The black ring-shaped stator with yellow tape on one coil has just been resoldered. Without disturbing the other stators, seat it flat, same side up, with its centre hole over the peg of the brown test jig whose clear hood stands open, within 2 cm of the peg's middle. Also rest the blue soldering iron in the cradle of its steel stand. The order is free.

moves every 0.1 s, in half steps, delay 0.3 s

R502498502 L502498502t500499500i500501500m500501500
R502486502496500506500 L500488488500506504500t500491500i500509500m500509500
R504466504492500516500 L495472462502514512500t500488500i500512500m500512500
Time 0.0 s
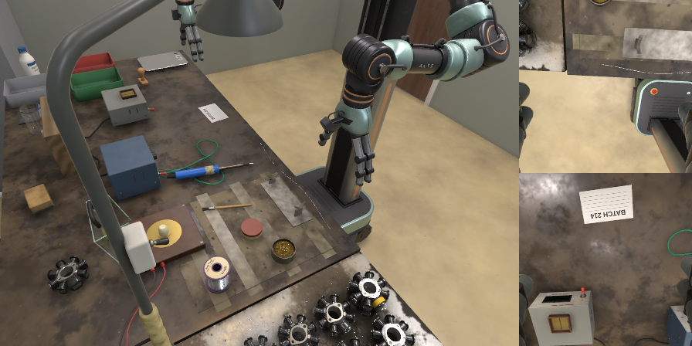C542 R446614535500600500547500412126t500425646i512574647m488574647e512581571 L553618395500600500453500588126t500575645i512426647m488426647e624567430

R504452506488500522500 L495458440504520518500t500489500i500511500m500511500
R506446504488500524500 L497448428506526522500t500497501i500502501m500502501
R504448502488500524500 L501444426504528524500t500487502i500509502m500509502
R504450502488500522500 L505440426502528526500t500500499i500502499m500502499
R502450504488500522500 L511438430500528526500t500500499i500501499m500501499
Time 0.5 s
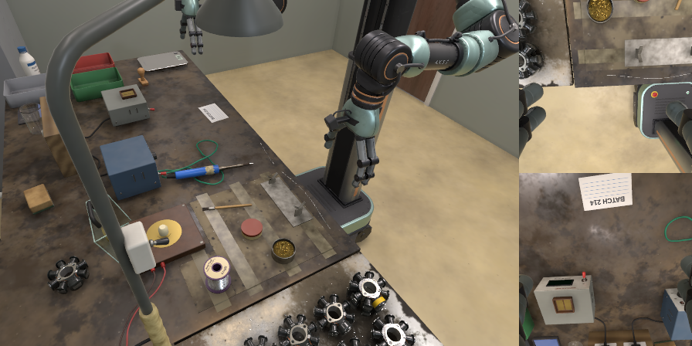C542 R446607536488599494547500412126t500425646i512574647m488574647e515583573 L552612385491600503463494593107t500563646i512438647m488438647e625561425

R502448506488500524500 L517434432500528526500t500498500i500502500m500502500
R504448506488500524500 L523434436498528526500t500482501i500513501m500513501
R504450504488500524500 L527434440495528528500t500501499i500499499m500499499
R502450504488500524500 L533434443495528528500i500495499m500495499
R502450504488500524500 L539430445495526528500
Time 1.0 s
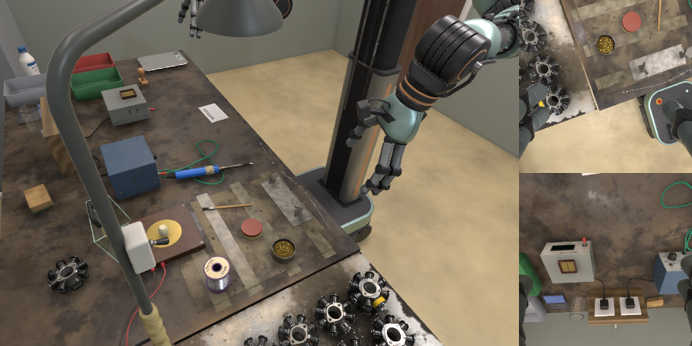C542 R446593535467593483547500412126t500425646i512574647m488574647e521586576 L554596366470595510491487599099t500558647i512442647m488442647e628546417

R502452504488500522500 L543430451494524526500
R504452504488500522500 L547428451492524526500
R502450504488500524500 L547434459492522526500
R502450504488500524500 L541446471492518522500
R502464504490500518500 L528464485494512512500
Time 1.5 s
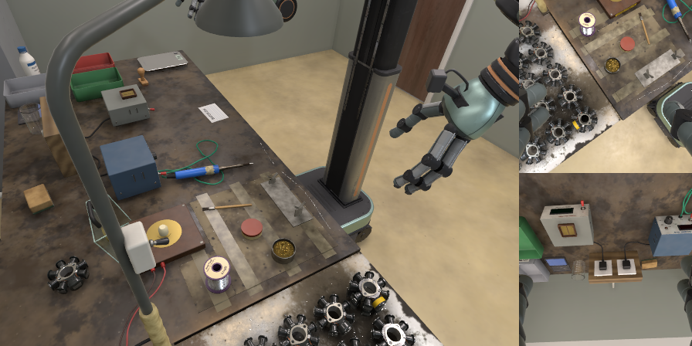C542 R446580535449581473547500412126t500425646i512574647m488574647e525588578 L563578350450585515517493598103t500561645i512440647m488440647e629536413

R502482504 L512482496498506504500
hold
hold
hold
hold
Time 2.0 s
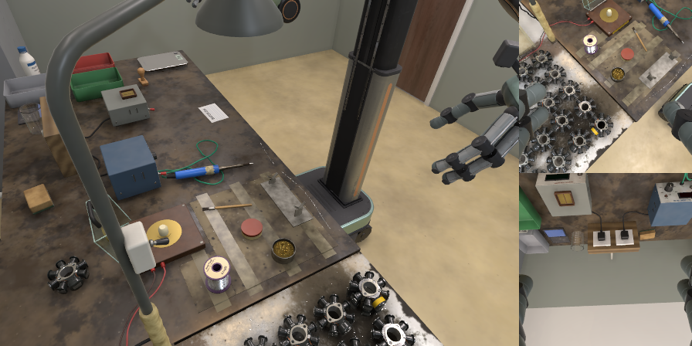C542 R447571535438571467547500412126t500425646i512574647m488574647e528590580 L570568344441579518530500596104t500561645i512440647m488440647e624531410

hold
R504498506 L504494508
R502498508 L504494510
hold
hold
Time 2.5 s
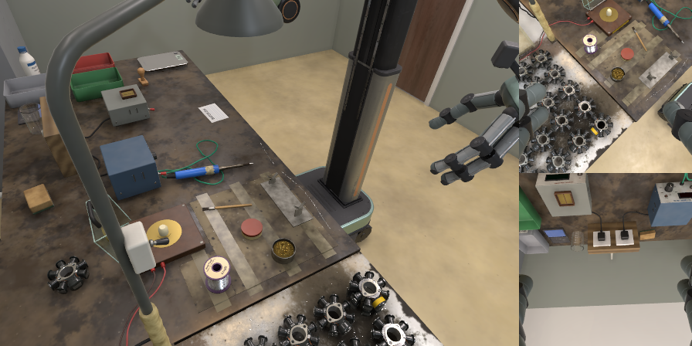C542 R447571535438571467547500412126t500425646i512574647m488574647e528590580 L570568344441579518529500596104t500561645i512440647m488440647e623532410

hold
hold
R502502502 L500500504
R502506504e502508498 L502504504e498508500
R502514504e500516498 L502512506e498516500
R500520504e498524498 L502520506e498526500
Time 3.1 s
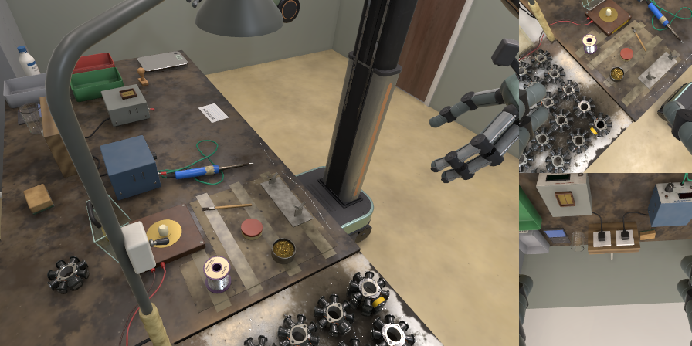C542 R447571536438571467547500412126t500425646i512574647m488574647e528590581 L570568344441579518529500596104t500561645i512440647m488440647e625531411

R500528504e498530496 L500526504e498532500
R500534502e498538496 L500534504e498538500
R500542502e502542498 L502540504e498544500
R502546504e506544500 L502544504e498544500
R502552504e510546502 L502550504e498548500
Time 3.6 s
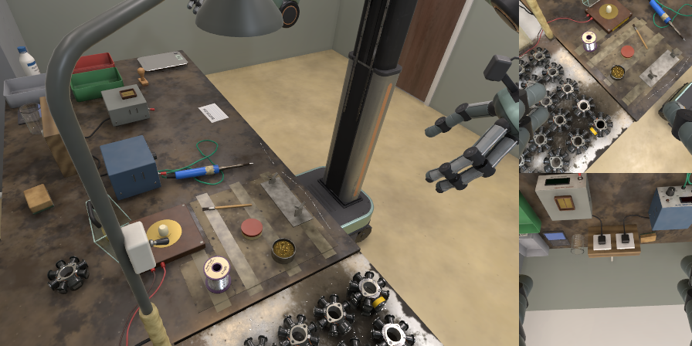C542 R447577536438571467547500412126t500425646i512574647m488574647e528594581 L570574344441579518529500596104t500561645i512440647m488440647e625536411

R500546504e506544500 L502546506e498546500
R500542504e502542498 L502540506e498544500
R500538504e500540498 L500536504e498542500
R502540504e500540498 L500538504e498542500
R502538502e500540496 L500536504e498542500
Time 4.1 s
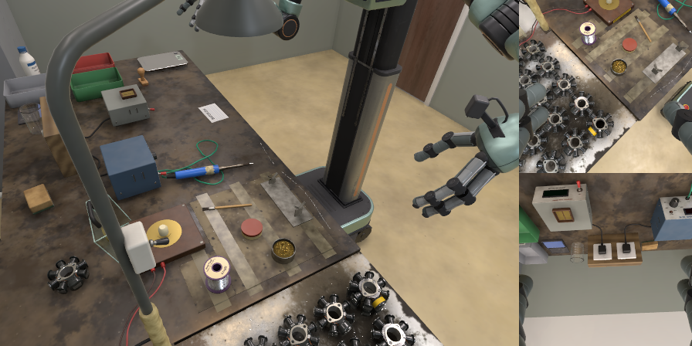C542 R447589536438571467547500412126t500425646i512574647m488574647e529606581 L570587345441579518530500596104t500561645i512440647m488440647e625548411

R502540502e500542496 L502538504e498544500
R500538502e498542496 L502536504e498542500
R500540504e500542498 L502538504e498542500
R500540504e500542498 L502538504e498544500
R500538504e498540498 L502538504e498542500
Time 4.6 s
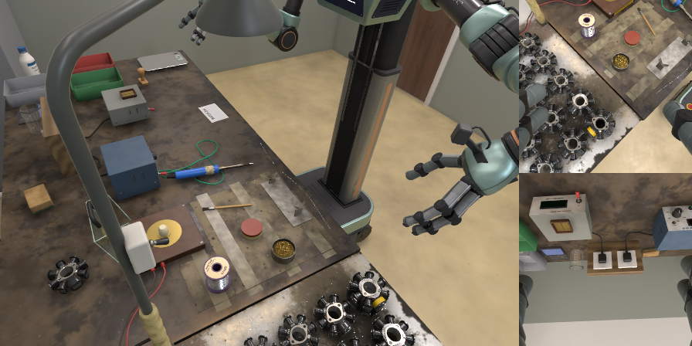C542 R447600536438571467547500412126t500425646i512574647m488574647e529617581 L570598345441579518529500596104t500561645i512440647m488440647e625559411

R502536504e498540498 L500536504e498542500
R502542502e502542498 L500540504e498544500
R500542502e502544498 L500540504e498544500
R500540502e500542498 L502538504e498542500
R500538504e500542498 L502536504e498542500
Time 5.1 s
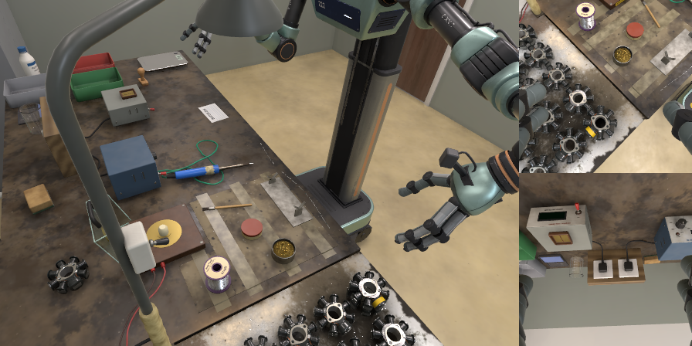C542 R447611536438571467547500412126t500425646i512574647m488574647e529628581 L570609344441579518529500596104t500561645i512440647m488440647e625570411

R502538504e500542498 L502536504e498542500
R502540504e500542498 L502540504e498544500
R500540502e500542496 L502540504e498544500
R500542502e502542498 L500540504e498544500
R500540502e500540498 L500536504e498542500
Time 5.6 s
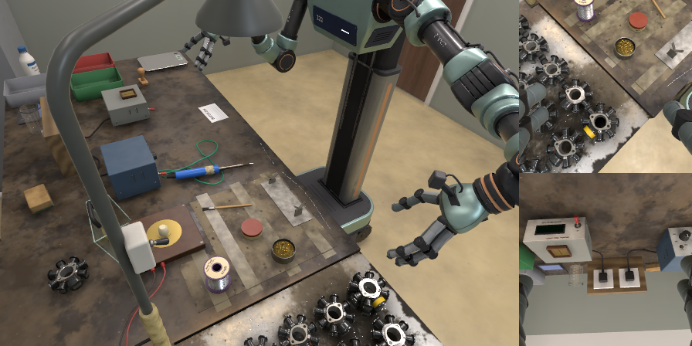C542 R447622536438571467547500412126t500425646i512574647m488574647e529639581 L570620344441579518529500596104t500561645i512440647m488440647e625581411

R502540504e500542498 L500538504e498542500
R502540504e500542498 L502538504e500544500
R500540502e500542498 L502538504e498542500
R500538502e500540498 L502538504e498542500
R500540502e500540498 L500538504e498542500
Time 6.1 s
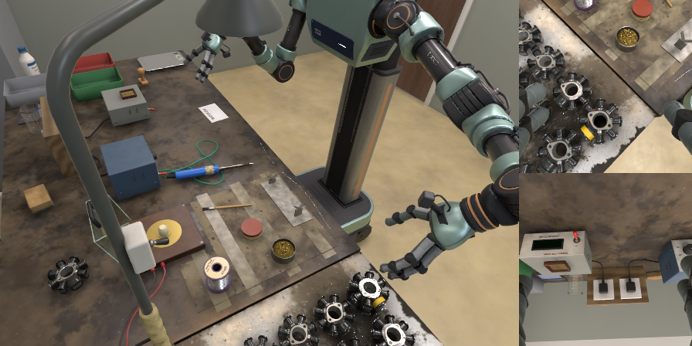C542 R447634536438571467547500412126t500425646i512574647m488574647e529650581 L570631345441579518529500596104t500561645i512440647m488440647e625592411

R502540504e500542498 L500538504e498542500
R502540504e500542498 L502538504e498544500
R502540502e500544498 L502540504e498544500
R500538502e498542496 L502538504e498542500
R500538502e498542496 L500536504e498542500
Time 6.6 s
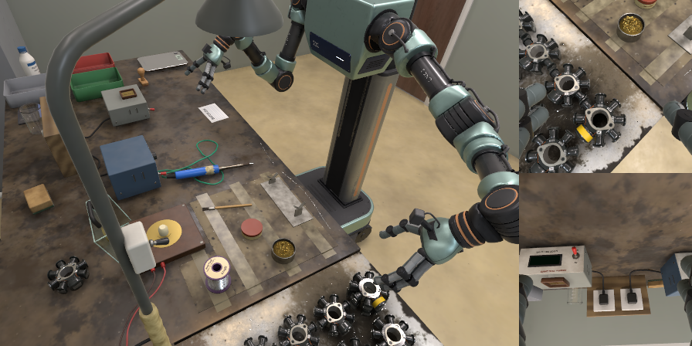C542 R447645536438571467547500412126t500425646i512574647m488574647e529661581 L570642345441579518529500596104t500561645i512440647m488440647e625603411

R500534502e494540496 L500530502e498540500
R500528502e492536494 L502524502e498538498
R500518502e494526496 L502518504e498526500
R502512504e498514498 L502512504e498516500
hold
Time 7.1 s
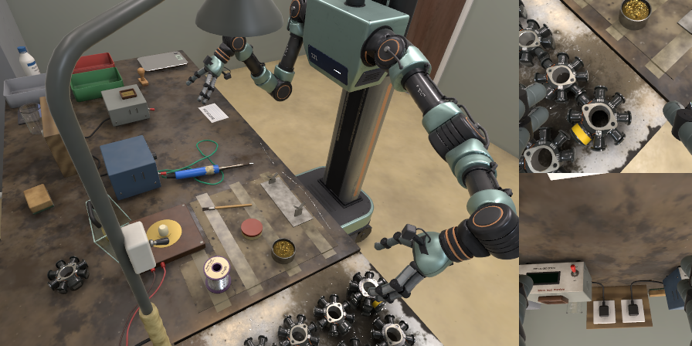C542 R447655536438571467547500412126t500425646i512574647m488574647e529672581 L570652345441579518529500596104t500561645i512440647m488440647e625614411

hold
hold
hold
R500500502 L500520500t500496500
L500540498t500490501i500504501m500504501
L500556498t500497500i500503500m500503500
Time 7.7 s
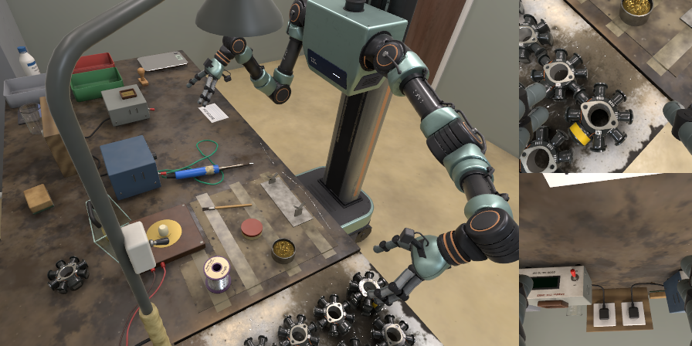C542 R447657536438571467547500412126t500425646i512574647m488574647e528676581 L570654345441579518529500596104t500561645i512440647m488440647e625617411

L500560498500498500500t500496501i500504501m500504501
L500552500t500488501i500510501m500510501
L500534502t500477499i500517501m500517501
L502518502t500479498i500516500m500516500
L502506502t500510499i500494499m500495499
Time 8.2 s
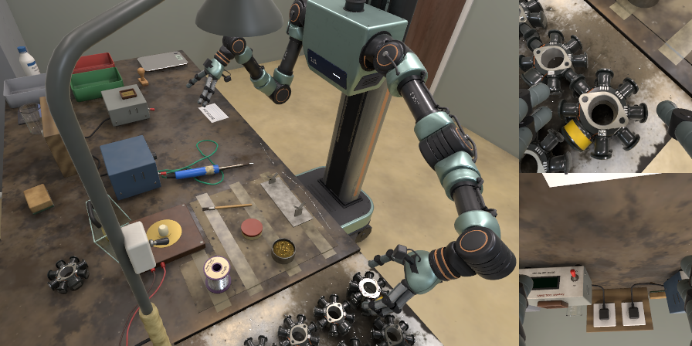C542 R447657536438571467547500412126t500425646i512574647m488574647e528676581 L570667343441579518529500596094t500554646i512444647m488444647e621621411

Lt500513499i500492498m500494498
Lt500503500i500500499m500500499
Lt500482499i500514500m500513500
Lt500467497i500525499m500524500
Lt500500499i500499500m500501500
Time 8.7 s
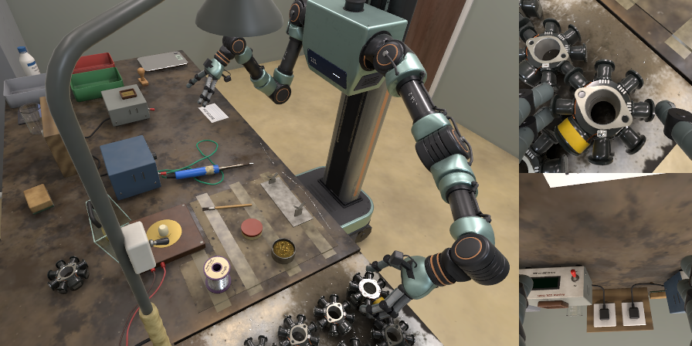C542 R447657536438571467547500412126t500425646i512574647m488574647e528676580 L570671343441579518529500596094t500556646i512445647m488445647e620623411

Lt500491500i500509500m500508500
Lt500478497i500518499m500518499
Lt500467495i500526498m500525498
hold
Lt500467494i500527497m500526498
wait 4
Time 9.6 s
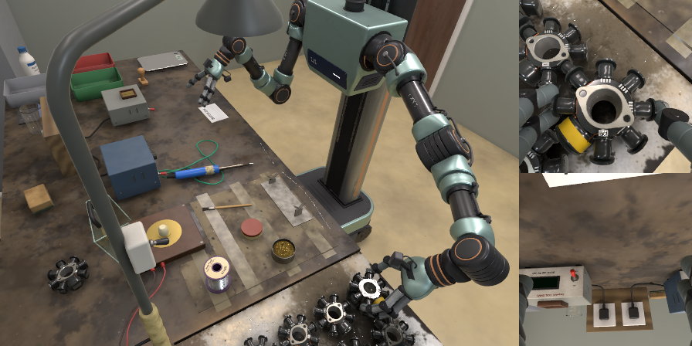C542 R447657536438571467547500412126t500425646i512574647m488574647e528676581 L570671343441579518529500596080t500548646i512451647m488451647e620623411

L500494504
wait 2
L500464504
L496434504
L474418512498494500500
L446426525500488500500
L419452537500484502500
L403478540500480502500
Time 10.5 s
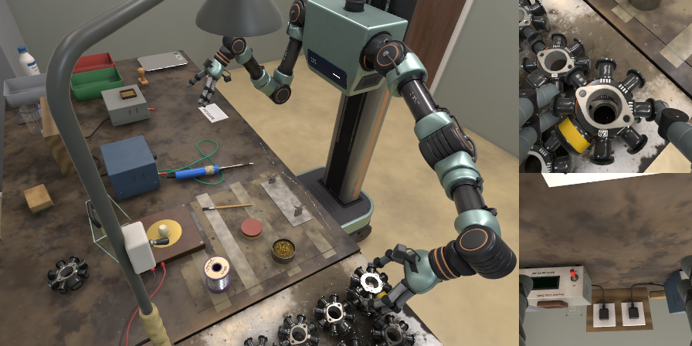C542 R447657536438571467547500412126t500425646i512574647m488574647e528676581 L569662343441579517528500596080t500548646i512451647m488451647e621621411

L397494540500480502500
L393494540500482502500
L395494540500482502500
L397494538500480502500
L397494540500480500500
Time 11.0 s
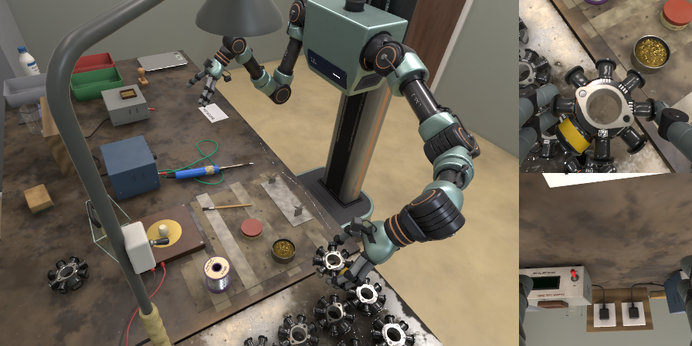C542 R447657536438571467547500412126t500425646i512574647m488574647e528676581 L542655353439579507511500599080t500548646i512451647m488451647e623625412

L395494540500482500500
L397494540500482500500
L393496542500480502500
L395496542498480502500
L397494540498482500500
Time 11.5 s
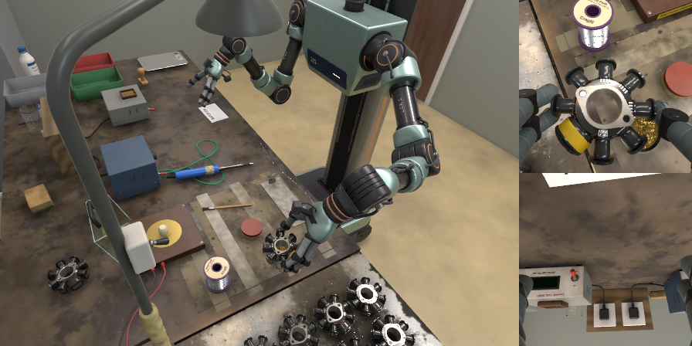C542 R447657536438571467547500412126t500425646i512574647m488574647e528676580 L517655361439579498495500600080t500548646i512451647m488451647e609635415

L397494538500482500500
L395494540500482500500
L397494540498482500500
L395494540498480502500
L397500540498480502500
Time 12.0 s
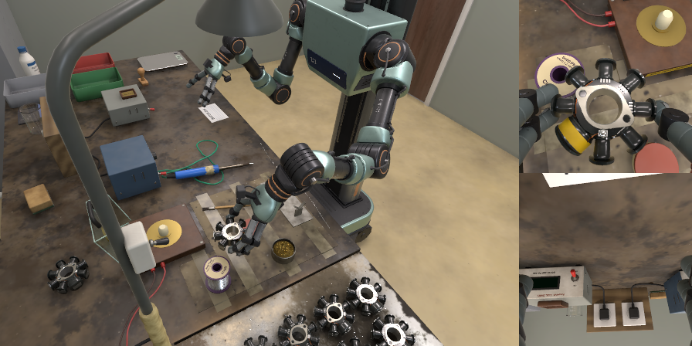C542 R447657536438571467547500412126t500425646i512574647m488574647e528676580 L489655370440579487478499598080t500548646i512451647m488451647e582642424

L397506540500480500500
L399512538500482500500
L405518536498482500500
L421522531498486502500
L446518523498490502500
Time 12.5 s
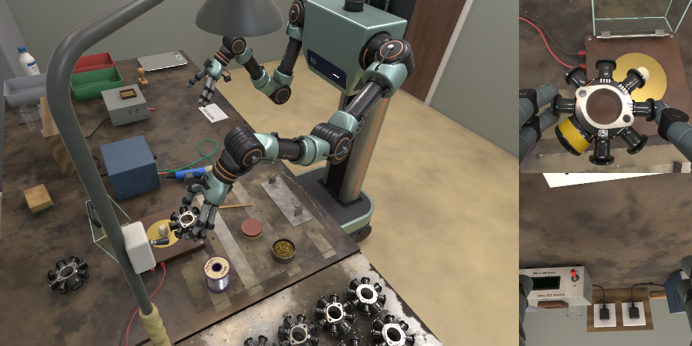C542 R446657536438571467547500412126t500425646i512574647m488574647e528676580 L461656380443579477461499592080t500548646i512451647m488451647e557638437

L472510513
hold
hold
hold
hold
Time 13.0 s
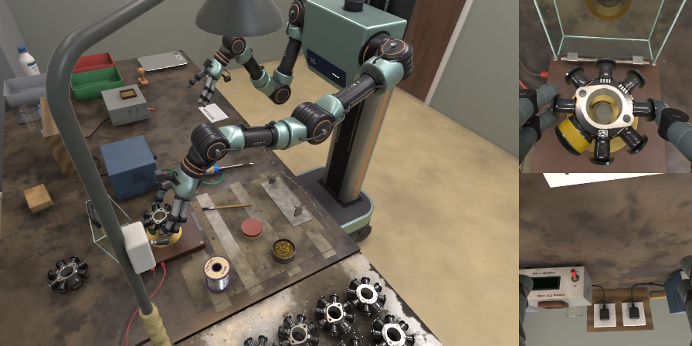C542 R446657536438571467547500412126t500425646i512574647m488574647e528676580 L445661386446579471453500588080t500548646i512451647m488451647e544627445

hold
L504498498
hold
hold
L504494502
hold
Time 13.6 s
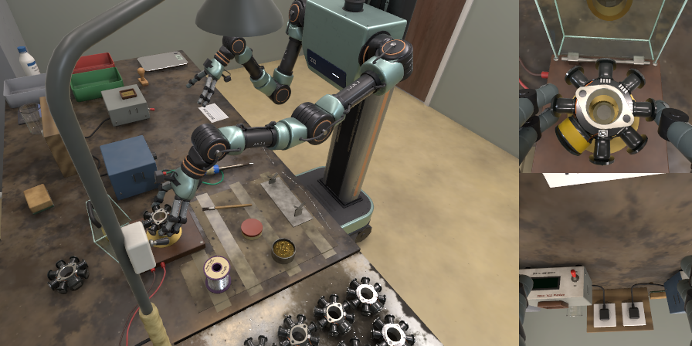C542 R446657536438571467547500412126t500425646i512574647m488574647e528676580 L445661385445578471453500588080t500548646i512451647m488451647e544627445

hold
L502502504
L502510506
L502516506
L502516504
L502518504
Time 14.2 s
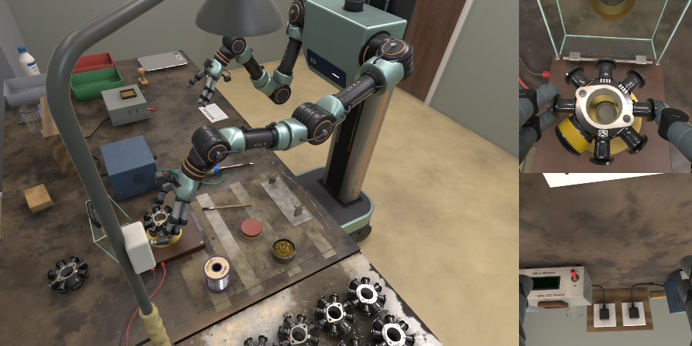C542 R446657536438571467547500412126t500425646i512574647m488574647e528676580 L445662385445578471453500588080t500548646i512451647m488451647e544628445

L502518504
L502516502
L504514502
L504512502
L504512502
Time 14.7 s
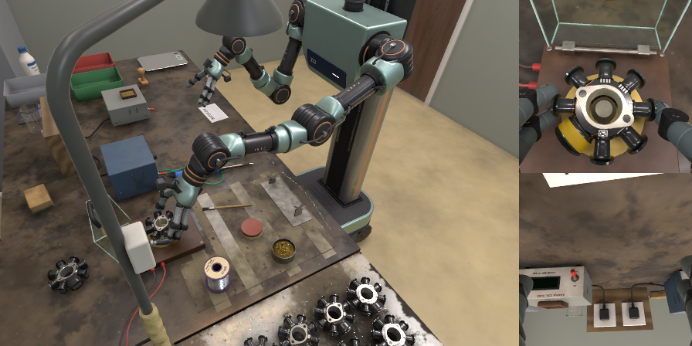C542 R446657536438571467547500412126t500425646i512574647m488574647e528676580 L445668386445578471453500588080t500548646i512451647m488451647e544629446

L502504502
hold
hold
L504500502t500481498i500515499m500515499
Lt500498500i500501500m500501500
Lt500501500i500499500m500499500
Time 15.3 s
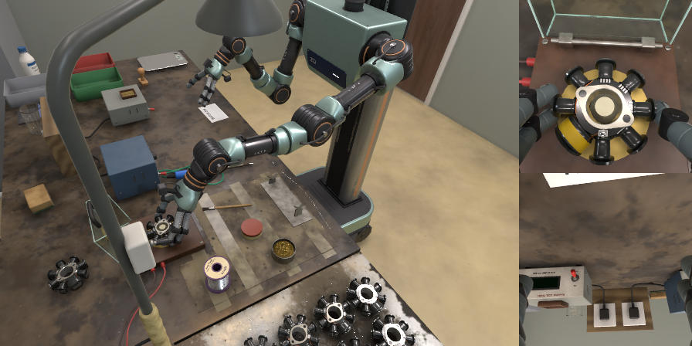C542 R447657536438571467547500412126t500425646i512574647m488574647e528676580 L445672386445578470453500588080t500548646i512451647m488451647e544630446

Lt500502500i500497500m500497500
Lt500503500i500496500m500496500
Lt500505500i500496500m500495500
Lt500505500i500498500m500495500
Lt500503500m500495500
Lm500496500
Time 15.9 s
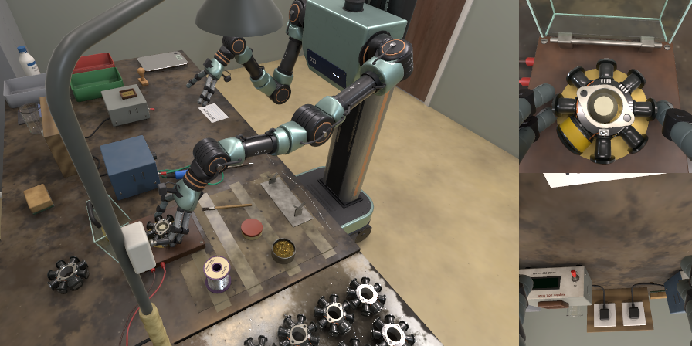C542 R447657536438571467547500412126t500425646i512574647m488574647e528676580 L445672386445578470453501588087t500552646i512447647m488448646e544630446

Lm500496500
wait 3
R502496500 L502496502m500499500
R502488500e500490500 L502488502e496482498
R502476500e500476500 L502476502e496468498
R502462502e500464502 L502460502m500503500e498456498
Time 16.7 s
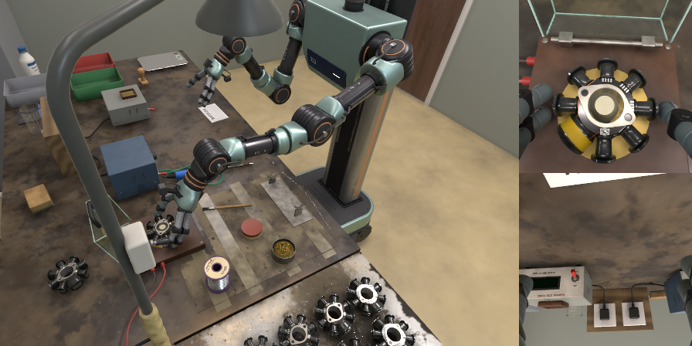C542 R447657536438571467547500412126t500425646i512574647m488574647e528676580 L445672386445578470453501588094t500556646i512446647m488443647e544630446

R502452502e498456500 L504450502m500504500e498450498
R502444502e492452496 L504442502e498446498
R502442500e490452496 L502440502e496446498
R500450500e494454498 L502448502e496448498
R500450500e496454498 L502448502e496448498
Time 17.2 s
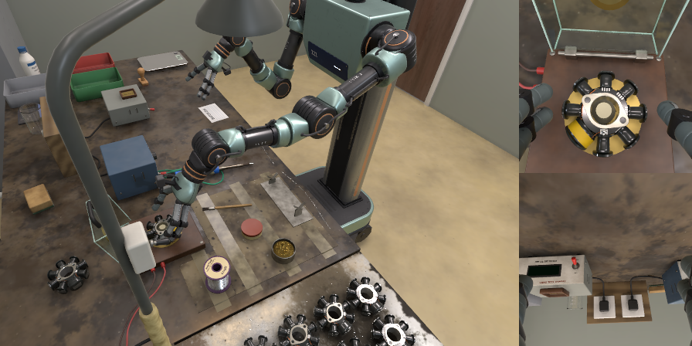C542 R447648536438571467547500412126t500425646i512574647m488574647e528669580 L445663386445578471453500588093t500556646i512446647m488445647e544623446

R502452502e498456500 L502452502e498448498
R502454502e500458500 L502454502e498450498
R502456502e500456500 L504454502e498450498
R502456502e500456500 L504454502e498450498
R502452500e498456500 L504452502e498448498
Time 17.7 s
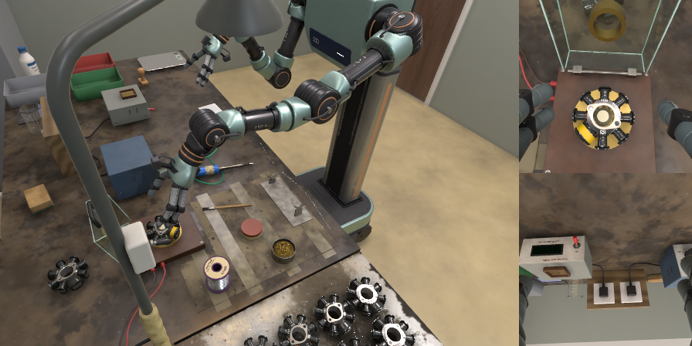C542 R447635536438571467547500412126t500425646i512574647m488574647e527657580 L445650386445578471453500588093t500556646i512446647m488446647e544611446

R502454500e500456500 L504454502e498448498
R502454500e500454500 L502452502e498448498
R502454502e498456500 L502452502e496448498
R502458502e500458502 L502456502e498450498
R502468502e508462504 L504468502e498452500
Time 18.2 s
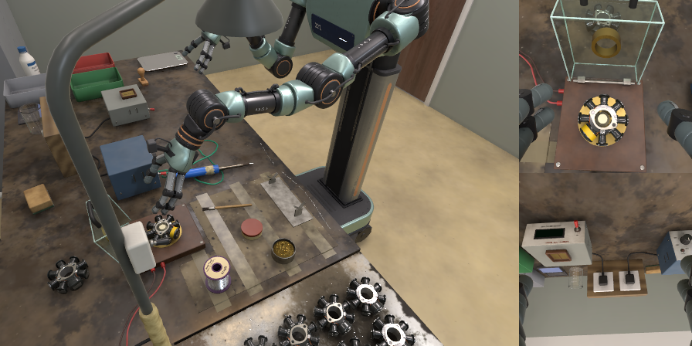C542 R447623536438571467547500412126t500425646i512574647m488574647e527645580 L445638386445578471453500588093t500556646i512446647m488446647e544599446

R502482502e508476504 L504482502e498468500
R502494500
hold
R500498500
hold
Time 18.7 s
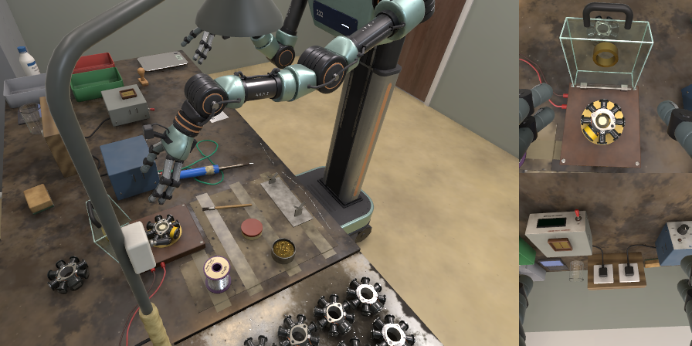C542 R447616536438571467547500412126t500425646i512574647m488574647e528634581 L445631386445578471453500588093t500556646i512446647m488446647e544588446

hold
L518502520504500496500t500492500i500508500m500508500
L531512541506502492500t500489500i500511500m500512500
L541522559508504490500t500490500i500511500m500512500
L549524571510506488500t500493500i500511500m500512500
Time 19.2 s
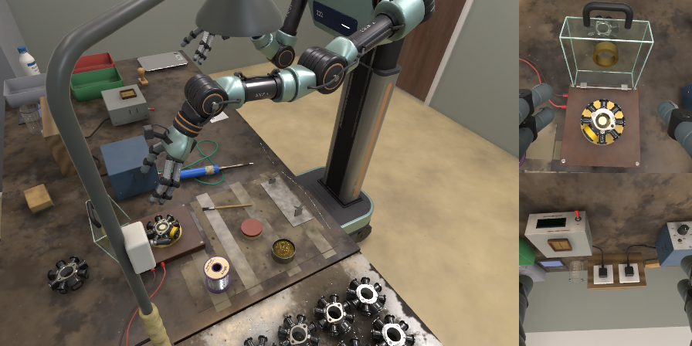C542 R446616536438571467547500412126t500425646i512574647m488574647e528635580 L445631386446579471453500588092t500555646i512446647m488446647e544588446

L551528579512506484500t500495500i500505500m500505500
L550532585512506482500t500495500i500505500m500505500
L548536587512506480500t500494500i500504500m500503500
L546538587514508480500t500497500m500504500
L540538589516508478500t500488498i500511498m500512498
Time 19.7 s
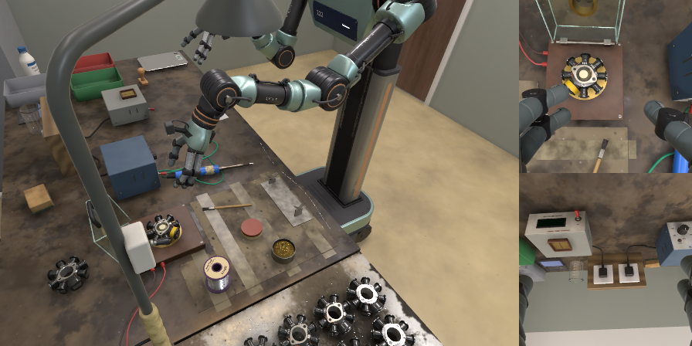C542 R447616536438571467547500412126t500425646i512574647m488574647e528635580 L457637403454586480456497590065t500543646i512460647m488461647e551605452

L534540587516508478500t500497499i500503499m500503499
L528544587514508476500t500501500i500499500m500498500
L524548590516510474500t500504501
L512550590517510472500
L502550584517510472500
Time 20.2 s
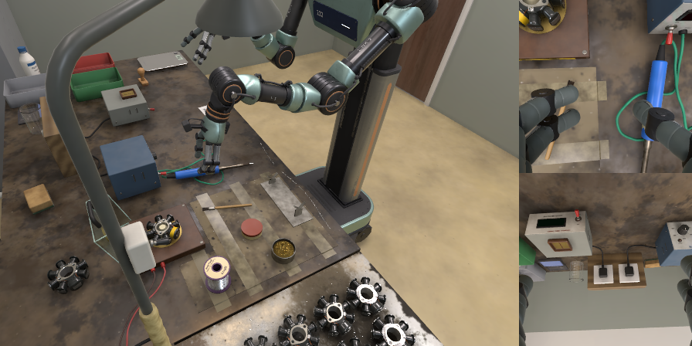C542 R446616536438571467547500412126t500425646i512574647m488574647e528635580 L468649426469595494461493592048t500534645i512468646m488469646e554614463

L495546576516508474500
L493536556512506480500
L495520532506504490500
L500504512502502496500
hold
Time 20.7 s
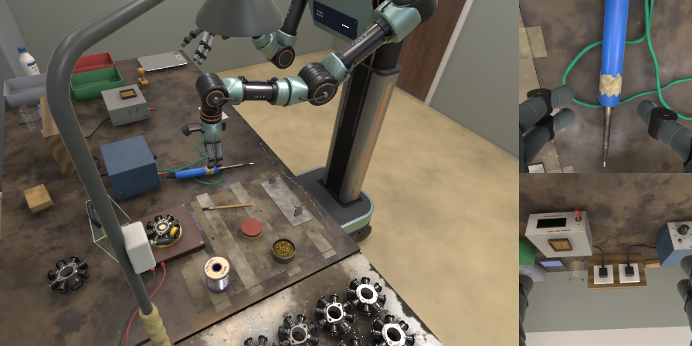C542 R446616536438571467547500412126t500425646i512574647m488574647e528635580 L469662448493599510467488594055t500537646i512465647m488465646e548611471

hold
L500516496t500496500i500504500m500504500
L500536494500500502500t500495500i500505500m500505500
L500544494t500495500i500505500
L502544496500502502500t500495500i500505500m500505500
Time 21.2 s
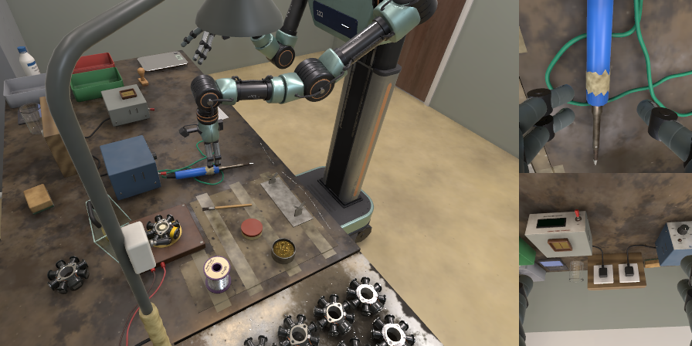C542 R447616536438571467547500412126t500425646i512574647m488574647e528635580 L469664451497599512468488594055t500537646i512465647m488465646e546608472

L502536500t500495500i500505500m500505500
L502528502t500497499i500502500m500502500
L502512500t500488497i500509498m500508498
Lt500496499i500503499m500503499
L502498500t500491498i500507499m500507499
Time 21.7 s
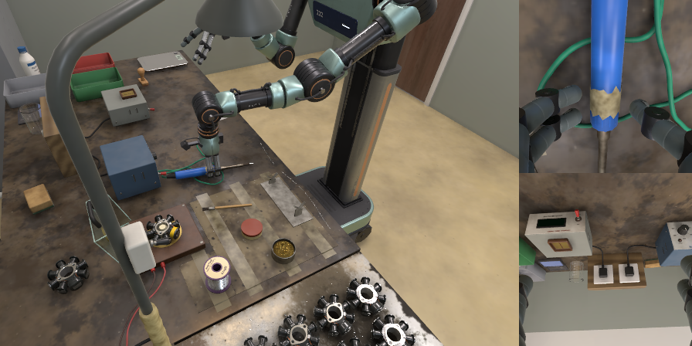C542 R446616536438571467547500412126t500425646i512574647m488574647e528635580 L468675450496599512469487594041t500529646i512472647m488472646e545607470

Lt500500501i500502501m500501501
Lt500492501i500509501m500509501
Lt500501502i500498501m500500501
Lt500492497i500507498m500506498
Lt500481491i500516493m500513494
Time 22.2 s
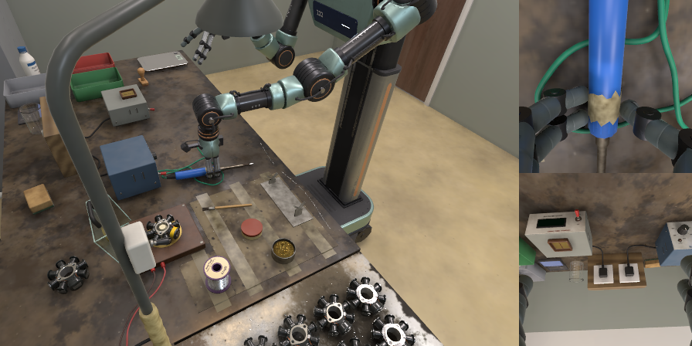C542 R446616536438571467547500412126t500425646i512574647m488574647e528635580 L468676450496599512469487594027t500521644i512478646m488478646e545607470

Lt500474486i500522491m500520492
Lt500476488
Lt500475488i500523491m500521492
hold
hold
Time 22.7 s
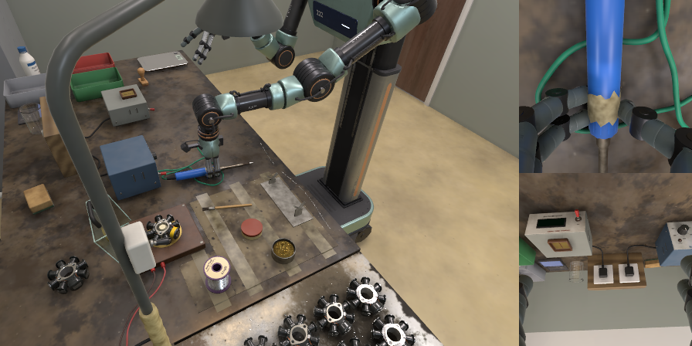C542 R446616536438571467547500412126t500425646i512574647m488574647e528635580 L468677449496599512469487594021t500518643i512479646m488480645e545607470

L528496511
L556492519
L574478517498502500500
L578458511498506500500
L578446501498512498500
L572438485496520496500
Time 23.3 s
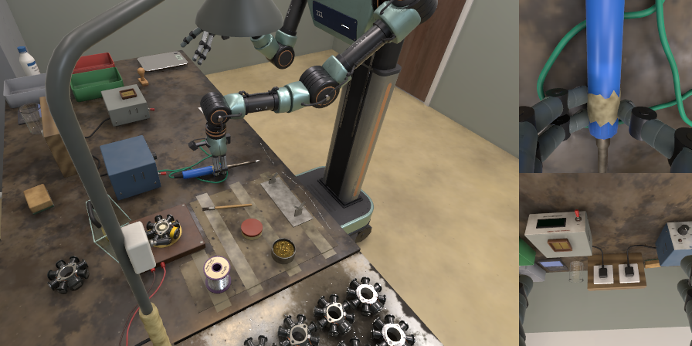C542 R446616536438571467547500412126t500425646i512574647m488574647e528635580 L475676452496599512469487594021t500518643i512480646m488480645e551614473

L563444471492530496500
L553462469490542498500
L547482469488550498500
L543488467486552500500
L541492467486552502500
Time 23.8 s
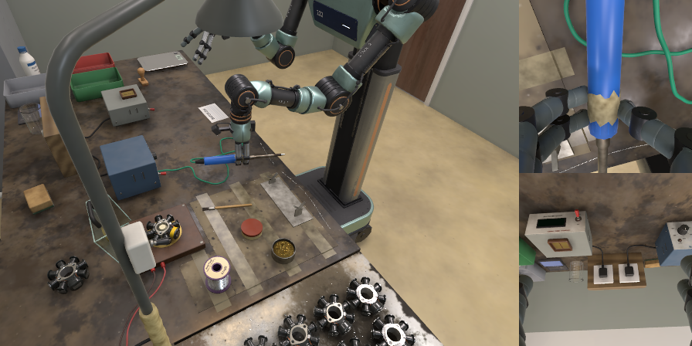C542 R446616536438571467547500412126t500425646i512574647m488574647e528635580 L494662449498600507486492599021t500518643i512480646m488480645e563625479

L543492467486552502500
L545494467486552504500
L543496467488550504500
L547498463488552506500
L549500459490552506500
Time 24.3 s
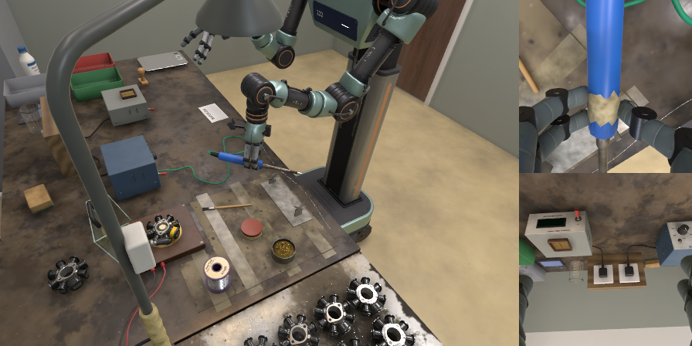C542 R446616536438571467547500412126t500425646i512574647m488574647e528635580 L505660440498600496533505594021t500518643i512480646m488480645e570629478

L557502453492552506500
L565506445496552506500
L567508445498548504500
L561508451498542502500
L541504467500530502500
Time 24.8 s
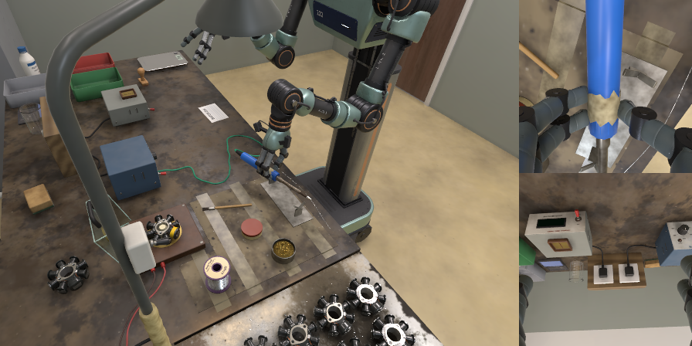C542 R446616536438571467547500412126t500425646i512574647m488574647e528635580 L517661429489599489572515568021t500518643i512480646m488480645e586634470

L518500486500514502500
Lt500476489i500524490
hold
hold
hold
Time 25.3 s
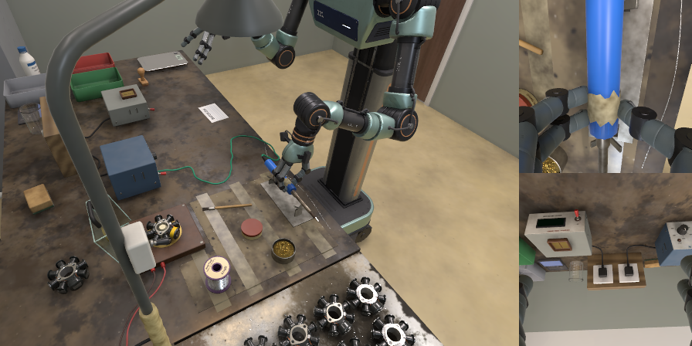C542 R447616536438571467547500412126t500425646i512574647m488574647e528635580 L528663420485598492587518546021t500518643i512480646m488480645e606631454

L502510502
L504522502500502500500
L504526500500504500500
L504524500
L502520502500502500500
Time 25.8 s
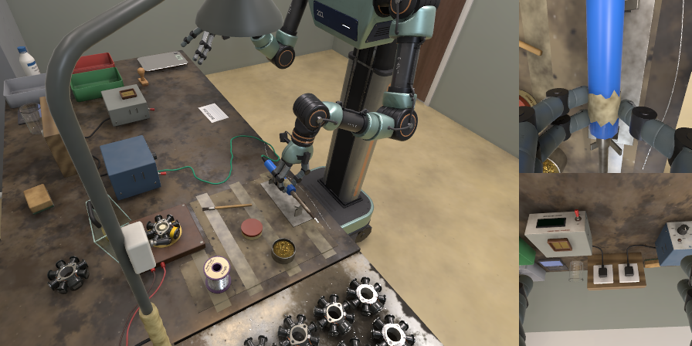C542 R447616536438571467547500412126t500425646i512574647m488574647e528635580 L528664420485598492587518546021t500518644i512480646m488481645e606632454

L502514502t500481492i500518493m500515495
L502506502t500493498i500506498m500505499
Lt500501500i500499500m500499500
L500506500t500502500i500498500m500498500
Lt500503500i500497500m500497500
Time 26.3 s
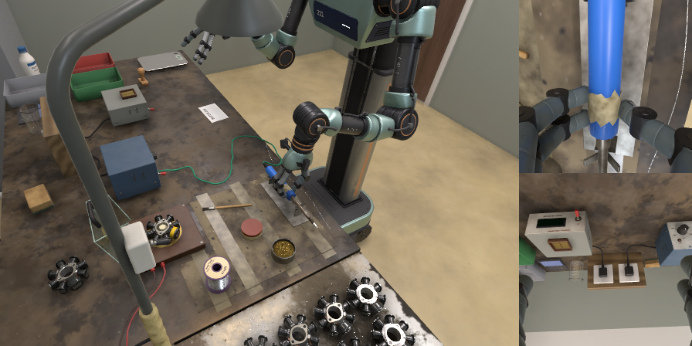C542 R447616536438571467547500412126t500425646i512574647m488574647e528635580 L528669420484598492588518545021t500518644i512480646m488481645e607632456

Lt500503500i500497500
Lm500498500
Lt500502500
Lt500503501i500499500m500498501
Lt500503501i500499500
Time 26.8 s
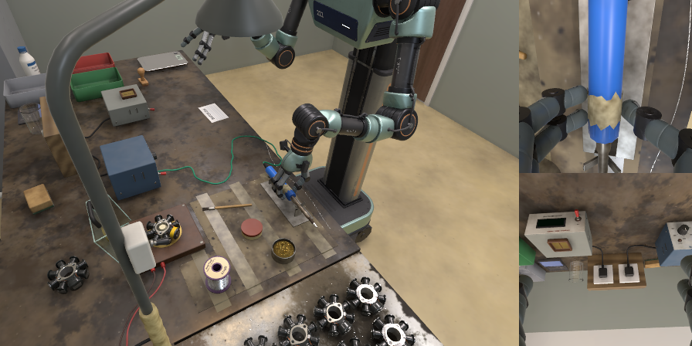C542 R446616536438571467547500412126t500425646i512574647m488574647e528635580 L528670419485598492588517545029t500522644i512476646m488477646e607632456

Lt500503501
Lm500499500
R502498502
Lt500501500
hold
L500498502
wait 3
L502468504498500506500t500509500i500491500m500491500
L504436504494500512500t500512500i500488500m500488500
L510414504492500514500i500489500m500489500
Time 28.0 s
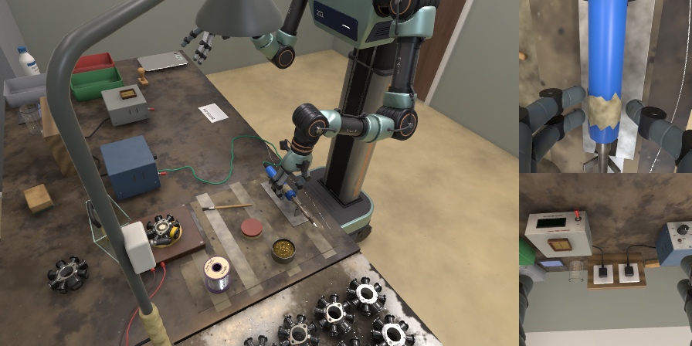C542 R447616536438571467547500412126t500425646i512574647m488574647e528635580 L528670420485598492588517545035t500527645i512474646m488474646e607632456

L514410506492500516500
L514414508494500516500
L514434508496500512500
L508462506
hold
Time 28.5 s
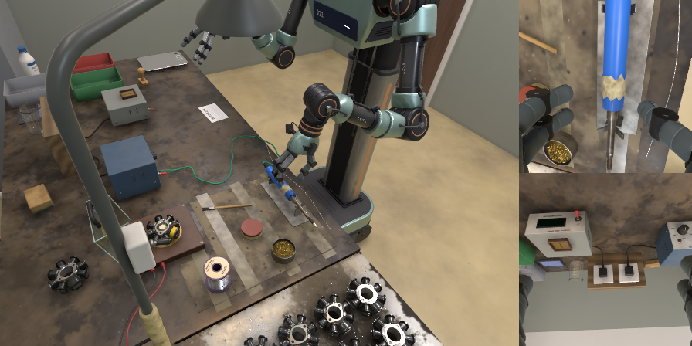C542 R447616536438571467547500412126t500425646i512574647m488574647e528635580 L529654420475596487585528543058t500538645i512463646m488463647e614629450

L500496502
hold
hold
hold
hold
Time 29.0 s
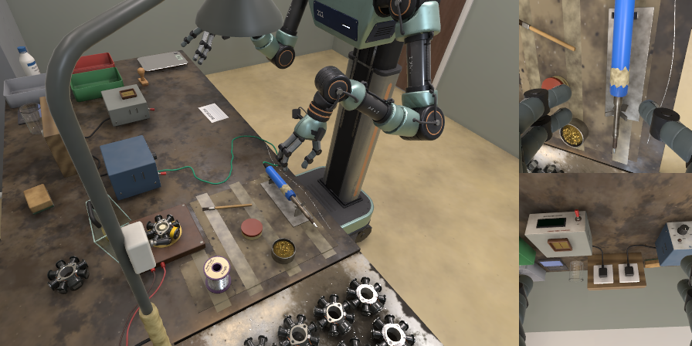C542 R446616536438571467547500412126t500425646i512574647m488574647e528635580 L531646421470594485584534543059t500538645i512462646m488462646e619625444

hold
hold
hold
hold
hold
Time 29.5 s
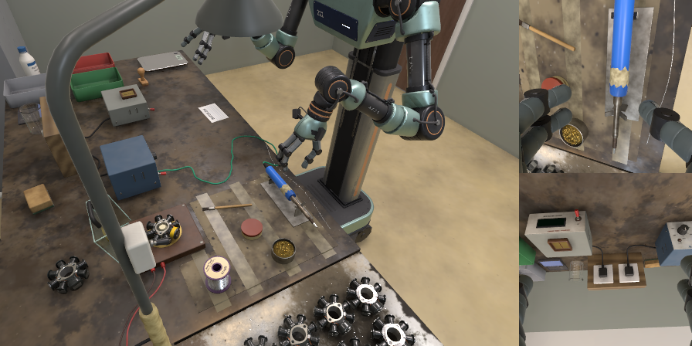C542 R447616536438571467547500412126t500425646i512574647m488574647e528635580 L531645421470594485584533543059t500538645i512462646m488462646e619625444

hold
hold
hold
hold
hold
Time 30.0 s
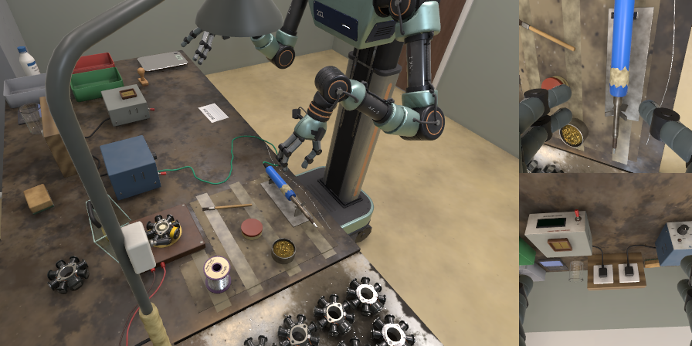C542 R447616536438571467547500412126t500425646i512574647m488574647e528635580 L531645421470594485584533543059t500538645i512462646m488462646e619625444

done
